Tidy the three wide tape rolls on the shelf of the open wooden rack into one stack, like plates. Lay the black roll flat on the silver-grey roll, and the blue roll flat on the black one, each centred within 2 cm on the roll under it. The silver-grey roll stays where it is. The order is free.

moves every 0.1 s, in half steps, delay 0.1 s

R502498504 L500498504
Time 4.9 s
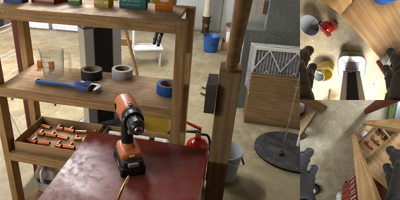C526 R284606660500600500585500552126t518426647i518574647m482574647r482426647e341562710 L526623673500600500415500448126t518574647i518426647m482426647r482574647e505576746

R486498504496504498500 L500500506494500500500
R462496501492508498500 L498502510486500500500
R448496501490512496500 L498502516482500500500
R450496503490512496500 L496500516484502498500
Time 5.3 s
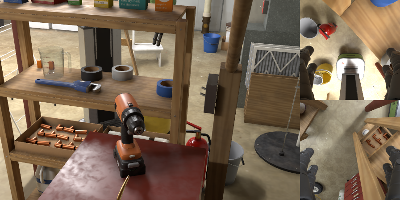C526 R279606660501600497587500549126t518426647i518574647m482574647r482426647e338559710 L526624674500600494415497448126t518574647i518426647m482426647r482574647e505579749

R466494503490508498500 L498500514486502500500
L500502508490500500500
R502498502498502502500e500468500 Le498510504
hold
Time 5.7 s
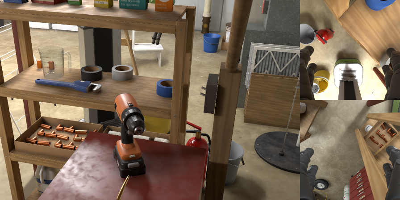C526 R273606660503600492589501545126t518426647i518574647m482574647r482426647e333547711 L525624676501599485414493449126t518574647i518426647m482426647r482574647e504586755

R504498502
hold
hold
hold
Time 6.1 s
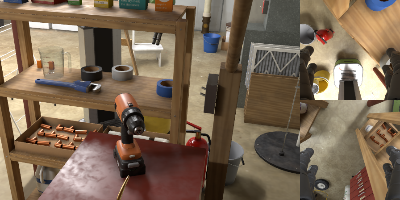C526 R273606659503600492590501544126t518426647i518574647m482574647r482426647e333543711 L526624675501599485415493449126t518574647i518426647m482426647r482574647e504587755

L500496506
L502496508
hold
hold
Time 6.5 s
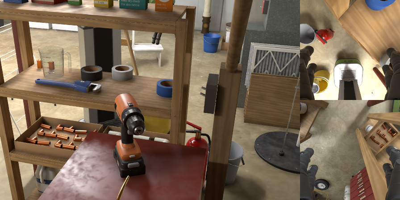C526 R273606659503600492590501544126t518426647i518574647m482574647r482426647e333543711 L526624676501599485415493449126t518574647i518426647m482426647r482574647e504587755

L500498504
hold
hold
R506466508e498514498
R508430510e498500500
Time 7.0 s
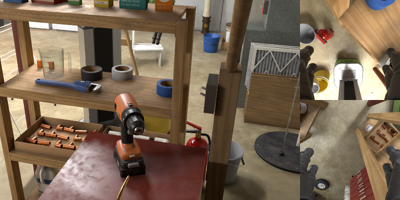C526 R273606659503600492590501544126t518426647i518574647m482574647r482426647e333544711 L525624676501599485415493449126t518574647i518426647m482426647r482574647e504587756

R512402512e502470500
R516386514
R520394516
R518406516
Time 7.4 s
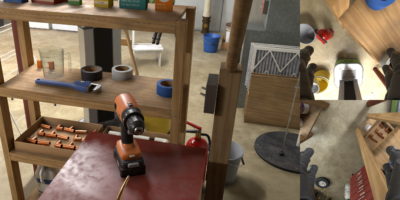C526 R274585660502600492590502544126t518426647i518574647m482574647r482426647e334534712 L525624676501599485414493449126t518574647i518426647m482426647r482574647e504587755

R514448512
R508482508
hold
R502500504
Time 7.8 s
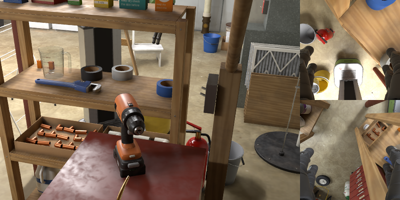C526 R276575662502600492590501544126t518426647i518574647m482574647r482426647e335529712 L526624676501599485415493449126t518574647i518426647m482426647r482574647e504587755

hold
hold
hold
hold
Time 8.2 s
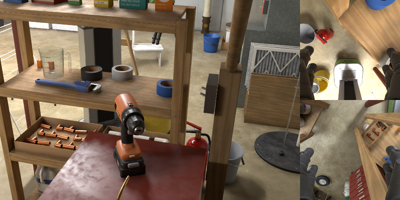C526 R276576661503600492590501544126t518426647i518574647m482574647r482426647e335529712 L525624676501599485414493449126t518574647i518426647m482426647r482574647e504587755

R504502506 L500502502
R502516506e500512498 L500514502e498508498
R502532504e500530498 L500532502e498526498
R504548504e500544498 L500548504e498542500
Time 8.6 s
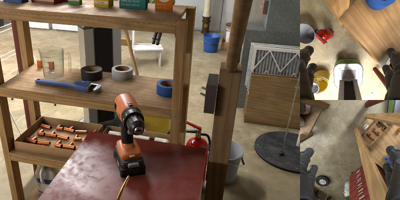C526 R276577662502600492590501544126t518426647i518574647m482574647r482426647e335530712 L525625676501599485415493449126t518574647i518426647m482426647r482574647e504588755

R506552504e500550498 L500552504e498548498
R506548506e500550500 L500550504e500548498
R504544506e500548500 L502544502e500546496
R504544508e500548500 L502542504e500544496
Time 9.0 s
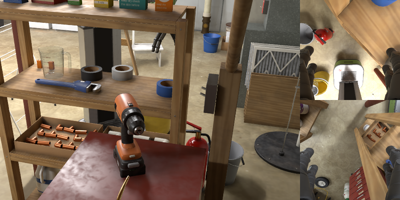C526 R276588661503600493590501544126t518426647i518574647m482574647r482426647e335539712 L525636676501599485414493449126t518574647i518426647m482426647r482574647e503598756

R504538508e500546498 L502536504e500542496
R504524506e500536498 L500524504e500532494
L500508502
Re500506500 Le500500496
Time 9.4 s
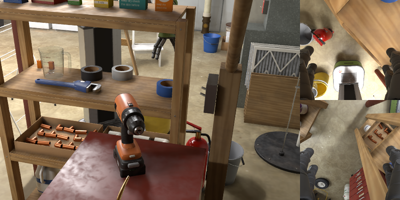C526 R276595662503600492590501544126t518426647i518574647m482574647r482426647e335548712 L525644676501599485415493449126t518574647i518426647m482426647r482574647e504607756

hold
hold
hold
L494500494492496494500
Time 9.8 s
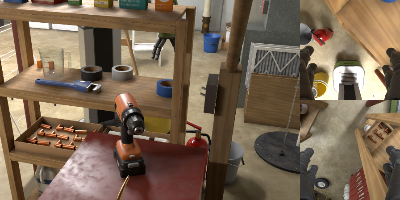C526 R276595662503600492590501544126t518426647i518574647m482574647r482426647e335549712 L525644676501599485415493449126t518574647i518426647m482426647r482574647e504607755

L484500484480490488500
L472500474468482481500
L465500465460478475500
L459500463452474471500
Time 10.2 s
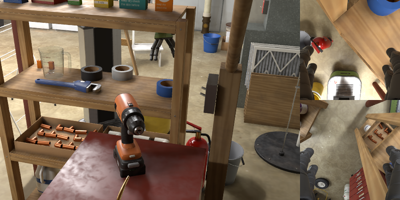C526 R276596662503600492590501544126t518426647i518574647m482574647r482426647e335549712 L522644671513595470419493442126t518574647i518426647m482426647r482574647e499613758

L455500461449474469500
L455500463446476471500
L453498467444478473500
L452496473444482475500
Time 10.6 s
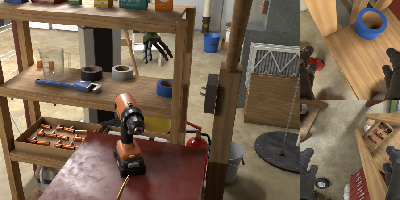C526 R276596662503600492590501544126t518426647i518574647m482574647r482426647e335549712 L512643661541570441429484431126t518574647i518426647m482426647r482574647e486629769

L450494477444488477500
L452492483444492481500
L452490489444496485500
L454486493446500489500
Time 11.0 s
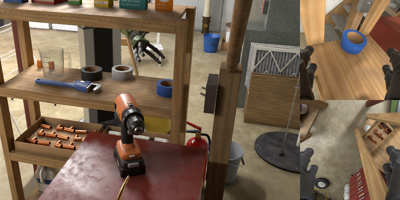C526 R276596662503600492590501544126t518426647i518574647m482574647r482426647e335549712 L502640656553536424431467436126t518574647i518426647m482426647r482574647e480638778

L456486497448502491500
L458484501450506495500
L458482505452512497500
L456482505456518499500
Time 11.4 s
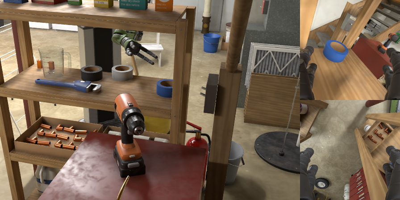C526 R276596662503600492590501544126t518426647i518574647m482574647r482426647e335549712 L493636655552509415428451451126t518574647i518426647m482426647r482574647e479642782

L454484505460524499500
L452486503464532495500
L448490499472538492500
L446498495484546484500
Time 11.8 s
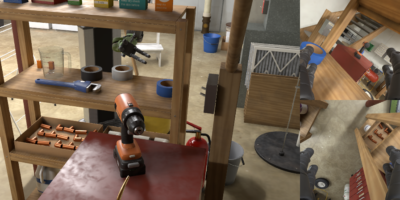C526 R276596662503600492590501544126t518426647i518574647m482574647r482426647e335549712 L482633655534484407420443481126t518574647i518426647m482426647r482574647e479646788

L444504491496550476500
L450510493507548466500
L456506495511546460500
L458504503511544456500
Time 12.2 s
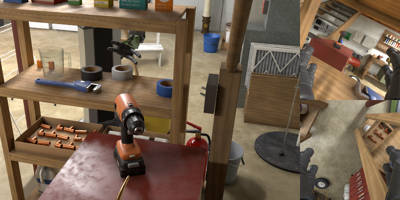C526 R276596662503600492590501544126t518426647i518574647m482574647r482426647e335549712 L470634653498480402409459510126t518574647i518426647m482426647r482574647e482649791

L458500509511544452500
L454496515509544452500e510504484
L450494519511544454500
L442498525517544456500
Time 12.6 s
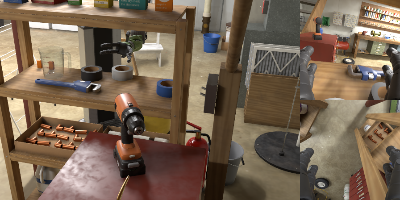C526 R276596662503600492590501544126t518426647i518574647m482574647r482426647e335549712 L459635655463495407408489537126t518574647i518426647m482426647r482574647e485650790

L436500527523540458500
L436508527535532463500
L438514525545522469500
L444520521550506473500
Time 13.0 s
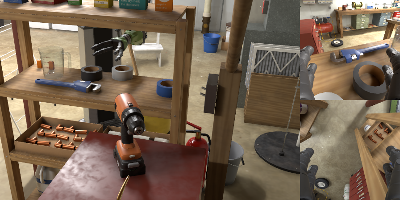C526 R276596662503600492590501544126t518426647i518574647m482574647r482426647e335549712 L443639661443530424420502560126t518574647i518426647m482426647r482574647e484646782

L452524517550494475500
L460524517548486475500
L464520519544482477500
L470518522536480479500
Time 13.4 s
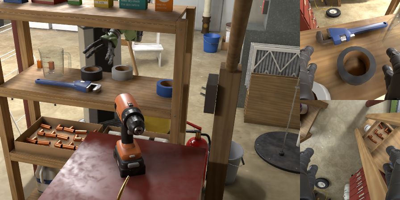C526 R276596661503600492590501544126t518426647i518574647m482574647r482426647e335549712 L435644664455560434416497555126t518574647i518426647m482426647r482574647e479642775

L474514522528482480500
L480510520520486484500
L488508516514492488500
L494504512508496492500
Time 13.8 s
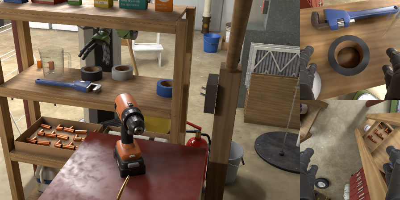C526 R276596661503600492590501544126t518426647i518574647m482574647r482426647e335549712 L431648668471577442410499544126t518574647i518426647m482426647r482574647e471637769

L498500506
hold
hold
hold
hold
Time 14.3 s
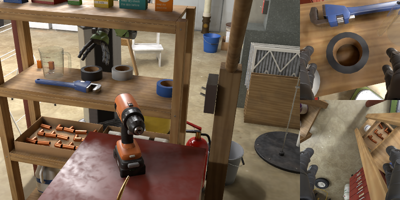C526 R276596662503600492590501544126t518426647i518574647m482574647r482426647e335549712 L430648669474579444410500543126t518574647i518426647m482426647r482574647e470636768

L502498502
hold
L502498500
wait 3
L500516496
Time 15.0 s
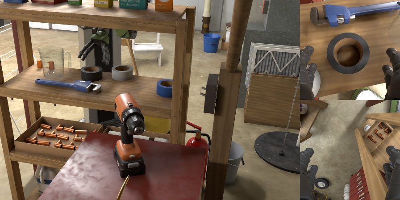C526 R276596661503600492590501544126t518426647i518574647m482574647r482426647e335549712 L430648668474579444410500543126t518574647i518426647m482426647r482574647e470636768

L500536486
L496552480498500502500
L494558478
L492550484498498502500
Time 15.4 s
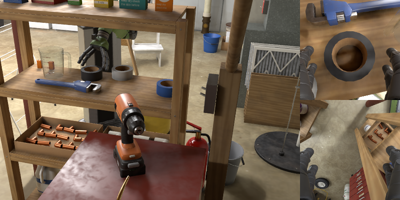C526 R276596662503600492590501544126t518426647i518574647m482574647r482426647e335549712 L430657665473578444410500543126t518574647i518426647m482426647r482574647e470636768

L494532490
L498514498498500500500
L500504502
hold
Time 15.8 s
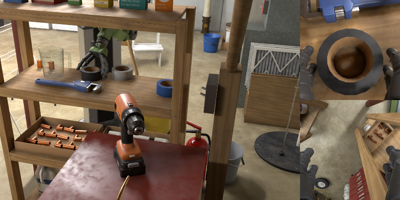C526 R276596661503600492590501544126t518426647i518574647m482574647r482426647e335549712 L429663662473578443410500543126t518574647i518426647m482426647r482574647e470637768

hold
Lt500497500i500503500m500503500r500497500
Lt500492500i500508500m500508500r500491500
Lt500488500i500512500m500512500r500488500
Lt500489500i500511500m500511500r500489500
Lt500492500i500511500m500511500r500490500
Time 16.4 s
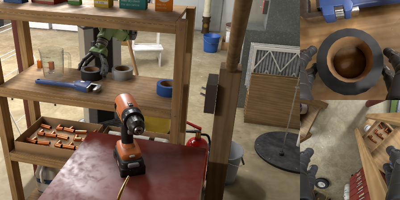C526 R276596661503600492590501544126t518426647i518574647m482574647r482426647e335549712 L429663662473578443410500543116t518566647i518434647m482434647r482565647e470637768

Lt500494500i500504500m500504500r500496500
Lt500503500i500501500m500501500r500499500
Lt500496502i500515502m500515502r500484502
Lt500485503i500531501m500531501r500469501
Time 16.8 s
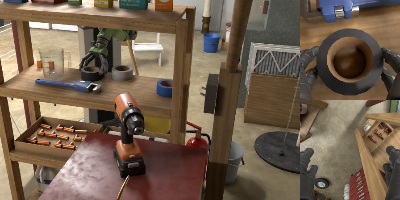C526 R276596661503600492590501544126t518426647i518574647m482574647r482426647e335549712 L429663662473578443410500543104t518560647i518440647m482440647r482560647e470637768

Lt500476502i500541498m500540498r500459498
L500496502i500539497r500458497
L502482502
L506466504498498500500
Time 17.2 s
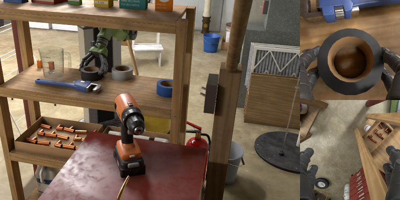C526 R276596661503600492590501544126t518426647i518574647m482574647r482426647e335549712 L429662662473578443410500543100t519560648i518443647m482443647r482559647e470637768

L516446504498492500500i500538497
L528436508500486500500t500478502i500537498m500537498r500460498
L542436509500482500500t500479501i500536498m500536498r500461498
L554448511500480500500
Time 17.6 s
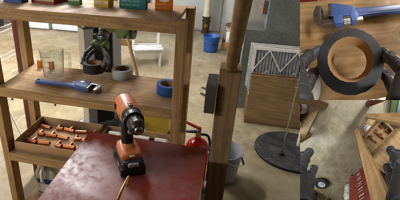C526 R276596661503600492590501544126t518426647i518574647m482574647r482426647e335549712 L434651663478578441406500535101t519559648i518443647m482443647r482559647e470635767

L568462511500476500500
L580470511500474500500t500480501i500535498m500535498r500462498e516510500
L590484513500476500500
L592494516500480500500t499481501i500534498m500534498r500463498
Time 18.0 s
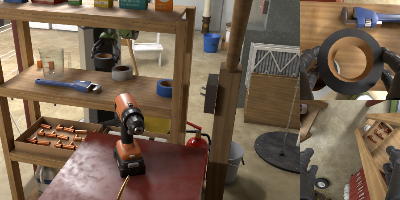C526 R276595662503600492590501544126t518426647i518574647m482574647r482426647e335549712 L448645665487577438402500520101t519559648i518443647m482443647r482559647e473636768

L584502515500486500500
L570502513500492500500i500534499r500463499
L552502509500496498500m500533499
L536500507
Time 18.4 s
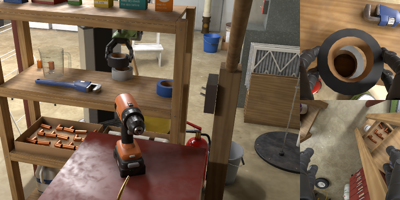C526 R276595662503600492590501544126t518426647i518574647m482574647r482426647e335549712 L465646667493578437401500511101t518560648i518443647m482443647r482559647e479639771

L518500504
hold
hold
L502508504
L502518504
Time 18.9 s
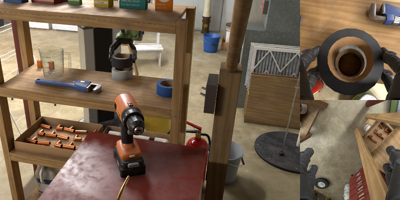C526 R276596661503600492590501544126t518426647i518574647m482574647r482426647e335549712 L468646667493578437401500511101t518560648i518443647m482443647r482559647e480639771

L502520504
L502516504
hold
L500502504
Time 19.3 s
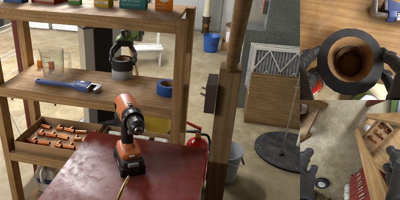C526 R276596662503600492590501544126t518426647i518574647m482574647r482426647e335549712 L468650667493578437401500511101t518560648i518443647m482443647r482559647e481641773

hold
hold
L502500502500498500500t500488502i500525500m500525500r500472500
L502502502500498502500t500495501i500508501m500508501r500491501
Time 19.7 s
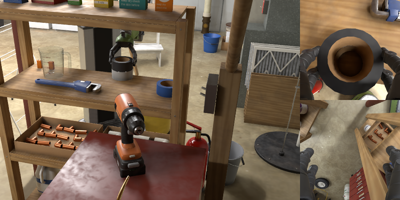C526 R276596662503600492590501544126t518426647i518574647m482574647r482426647e335549712 L468651668493578437401500511101t518560648i518443647m482443647r482559647e481641773

Lt500501500i500499500m500499500r500501500
L500500504t500501500r500501500
Lt500502500i500498500m500498500r500501500
L500498502t500502500i500498500m500498500r500502500
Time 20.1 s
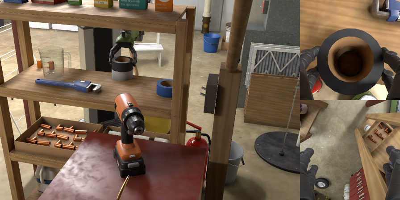C526 R276596662503600492590501544126t518426647i518574647m482574647r482426647e335549712 L468651667493578437401500510105t518561648i518441647m482441647r482561647e481641773

L502488502t500505499i500494500m500494500r500505500
L502474502t500510499i500489500m500488500r500511500
L506456498498496500500t500507500i500488500m500488500r500511500
L510444494498494500500t500505500
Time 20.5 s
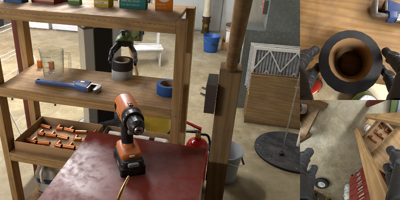C526 R276596662503600492590501544126t518426647i518574647m482574647r482426647e335549712 L468649667493578437401500510117t518567647i518434647m482434647r482567647e481640772

L518444486496490500500t500503500
L528456478496486500500
L543470467494482500500
L555484457494480500500
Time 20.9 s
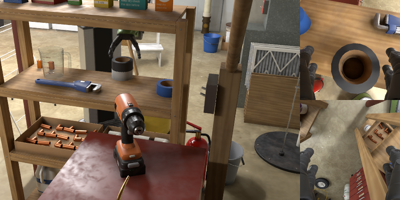C526 R276596662503600492590501544126t518426647i518574647m482574647r482426647e335549712 L472638664498576435400500503126t518574647i518426647m482426647r482574647e481636767

L571496449492478500500
L585506443490478500500
L591516441492480498500
L591518441492482498500
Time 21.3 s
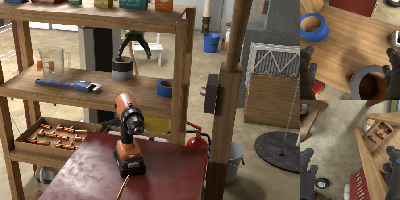C526 R276596661503600492590501544126t518426647i518574647m482574647r482426647e335549712 L486637653508573432401499488126t518574647i518426647m482426647r482574647e484632761

L589520441494484498500
L589522441494488498500
L587522441494490498500
L585522445494492500500
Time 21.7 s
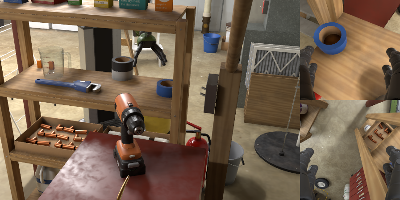C526 R276596662503600492590501544126t518426647i518574647m482574647r482426647e335549712 L505642640516571431403500477126t518574647i518426647m482426647r482574647e490627754

L573518453
L559516461498498498500
L542510473498498498500
L528504482
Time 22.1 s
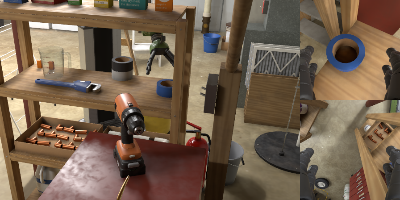C526 R276596661503600492590501544126t518426647i518574647m482574647r482426647e335549712 L520646629519569431404500473126t518574647i518426647m482426647r482574647e497620747

L514502492
hold
hold
hold
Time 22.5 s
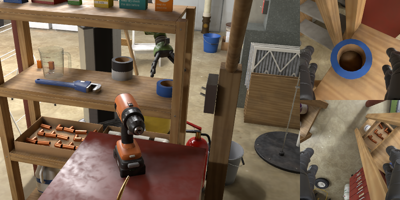C526 R276596662503600492590501544126t518426647i518574647m482574647r482426647e335549712 L524647626520569430404500473126t518574647i518426647m482426647r482574647e498617745

L500518496500502500500
L500540490500506500500
L502558484500510500500
L502564480500512500500
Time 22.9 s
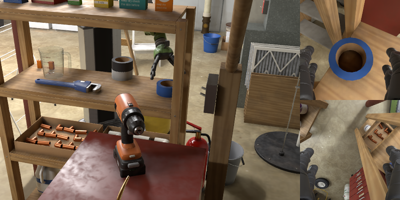C526 R276596662503600492590501544126t518426647i518574647m482574647r482426647e335549712 L524651625519569430403500474126t518574647i518426647m482426647r482574647e499616744

L504552484500508500500
L504534492500504500500
L502516500
hold
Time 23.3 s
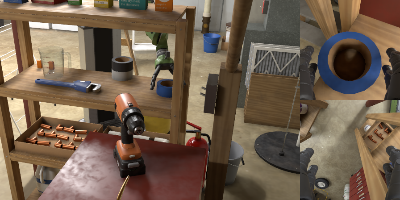C526 R276596661503600492590501544126t518426647i518574647m482574647r482426647e335549712 L525662620514569429402500480126t518574647i518426647m482426647r482574647e500610741

hold
hold
Lt500497500i500503500m500502500r500497500
Lt500491500i500508500m500508500r500492500
Lt500489500i500511499m500511499r500488500
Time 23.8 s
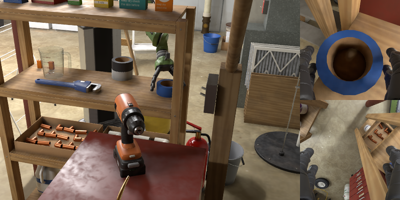C526 R276596662503600492590501544126t518426647i518574647m482574647r482426647e335549712 L525663621514569429402500480126t518573647i518427647m482427647r482573647e501610740

Lt500490500i500509499m500510499r500489500
Lt500492499i500509499m500509499r500489499
Lt500494500i500504500m500504500r500496500
Li500499500m500499500r500501500
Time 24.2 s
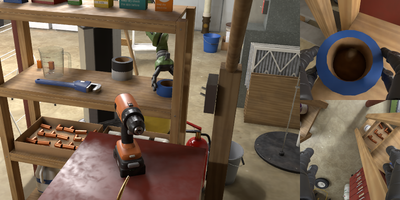C526 R276596662503600492590501544126t518426647i518574647m482574647r482426647e335549712 L525663620514569429402500480105t518560647i518439647m482439647r482560647e501610740

Lt500497502i500514502m500515502r500485502
Lt500487503i500531501m500531501r500470501
Lt500477501i500543497m500543497r500459497
L500496504i500540497m500540497r500458497
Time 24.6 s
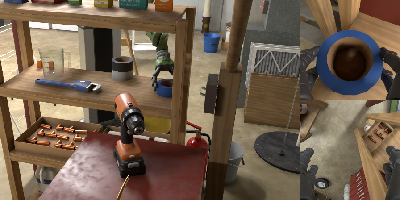C526 R276596662503600492590501544126t518426647i518574647m482574647r482426647e335549712 L525663620514569429402500480101t519559648i518442647m482442647r482559647e501610740

L498482506t500478501
L492462512
L480440526498504500500t500479501i500537498m500538498r500460498
L465428543498506502500t499481501i500536498m500537498r500461498
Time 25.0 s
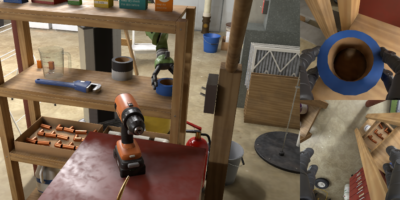C526 R276596661503600492590501544126t518426647i518574647m482574647r482426647e335549712 L524660621514569429402500480099t519557648i518443647m482443647r482559647e500612742

L449426559500506502500t499482501i500535498m500535498r500462498
L437430565500506500500t499483501i500534499r500463499
L429438569500508500500i500533499m500534499r500464499
L427448569500508500500t500484501m500533499e469540534
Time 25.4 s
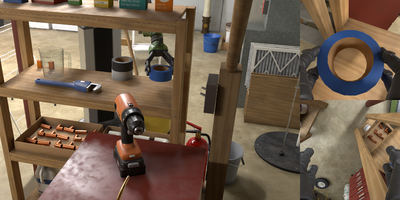C526 R276595662503600492590501544126t518426647i518574647m482574647r482426647e335549712 L512645633511569428401500485099t518557648i518443647m482443647r482559647e494625753

L421456569500508500500i500532499r500465499
L417464567500508500500
L415470567500506500500
L411476569500506502500
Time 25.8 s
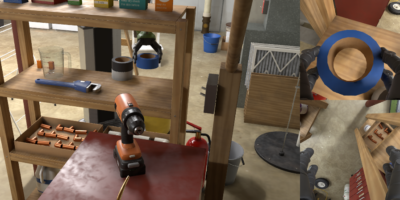C526 R276596661503600492590501544126t518426647i518574647m482574647r482426647e335549712 L496636647507569428400500490100t519558648i518443647m482443647r482559647e487633761

L409482569502506502500
L413488567i500531499m500532499
L421494559500502500500
L431498549500502500500
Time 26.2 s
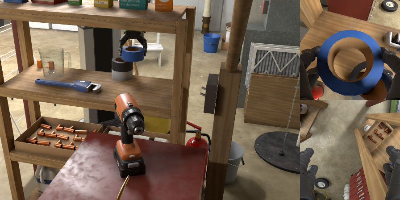C526 R276596662503600492590501544126t518426647i518574647m482574647r482426647e335549712 L479634659505569428400500493100t519558648i518443647m482443647r482559647e482636767

L449500537
L468500525
L484500514
hold
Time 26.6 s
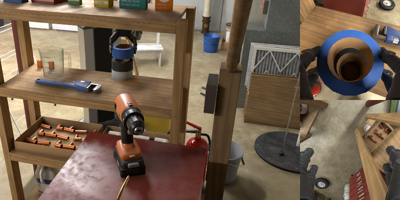C526 R276596662503600492590501544126t518426647i518574647m482574647r482426647e335549712 L468634667504569428400500494100t519558648i518443647m482443647r482559647e478638772

hold
hold
L502508504502500500500
L504516504504500500500
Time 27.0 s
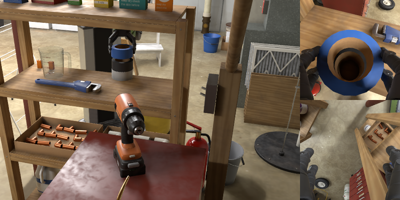C526 R276596661503600492590501544126t518426647i518574647m482574647r482426647e335549712 L468634667504569428400500494099t519558648i518443647m482443647r482559647e477638772

L504520504
L502516502502500500500
hold
L500500504
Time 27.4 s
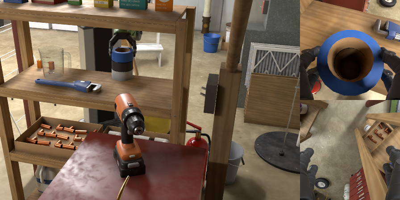C526 R276596662503600492590501544126t518426647i518574647m482574647r482426647e335549712 L468639667504571430400500494100t519558648i518443647m482443647r482559647e478639773

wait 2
L500500502t500489502i500524501m500524501r500473501
L500502502t500496501i500508501m500508501r500491501
Lt500501500i500499500m500499500r500501500
Lt500501500i500499500m500499500r500501500
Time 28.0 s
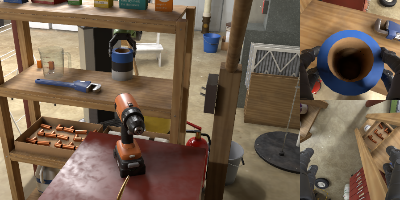C526 R276596662503600492590501544126t518426647i518574647m482574647r482426647e335549712 L468639667504571430400500494100t519559648i518442647m482442647r482559647e478639773

Lt500502500i500498500m500498500r500501500
L502498504t500502500i500498500m500498500r500502500
L502492512t500505499i500494500m500494500r500505500
L502484522t500509499i500489500m500489500r500511500
L499472538t500510499i500488500m500488500r500511500
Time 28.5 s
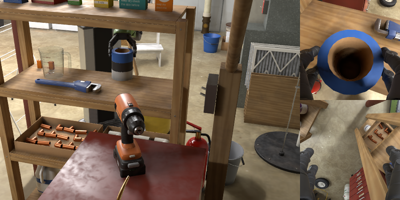C526 R276596661503600492590501544126t518426647i518574647m482574647r482426647e335549712 L468638668504571430400500494109t519563648i518438647m482438647r482563647e478639773

L497462552t500506500e496504506
Re500496500 L497448566502502500500t500504500
L497442572
L497446568502502500500
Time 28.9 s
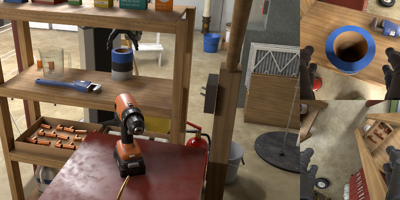C526 R276596662503600492590501544126t518426647i518574647m482574647r482426647e335549712 L467631678504571430400500495126t519573647i518426647m482426647r482574647e477640776

L499454560502502500500
L499466544
L500476530
L500488516
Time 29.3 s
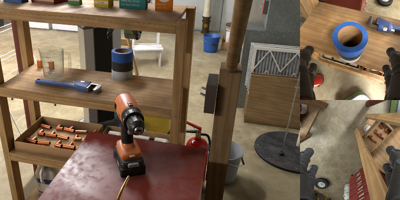C526 R276596662503600492590501544126t518426647i518574647m482574647r482426647e335549712 L467621690503571430400500496126t519574647i518426647m482426647r482574647e477639778

hold
hold
hold
hold
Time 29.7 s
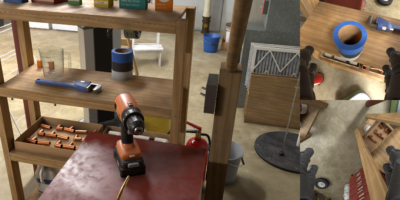C526 R276596662503600492590501544126t518426647i518574647m482574647r482426647e335548712 L467620691503572430400500496126t519574647i518426647m482426647r482574647e476638778

L502498504
hold
hold
hold
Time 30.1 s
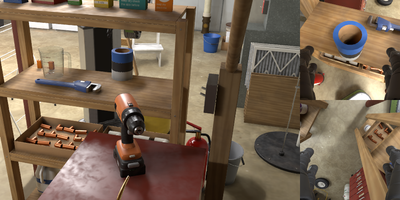C526 R276596662503600492590501544126t518426647i518574647m482574647r482426647e335548712 L467620691503572430400500496126t519574647i518426647m482426647r482574647e476638778

hold
hold
hold
hold
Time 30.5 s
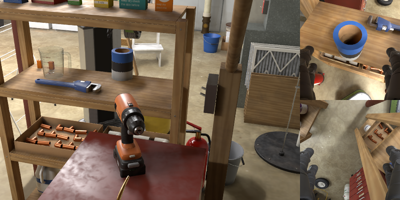C526 R276596662503600492590501544126t518426647i518574647m482574647r482426647e335548712 L467620691503572430400500496126t519574647i518426647m482426647r482574647e476638778

done
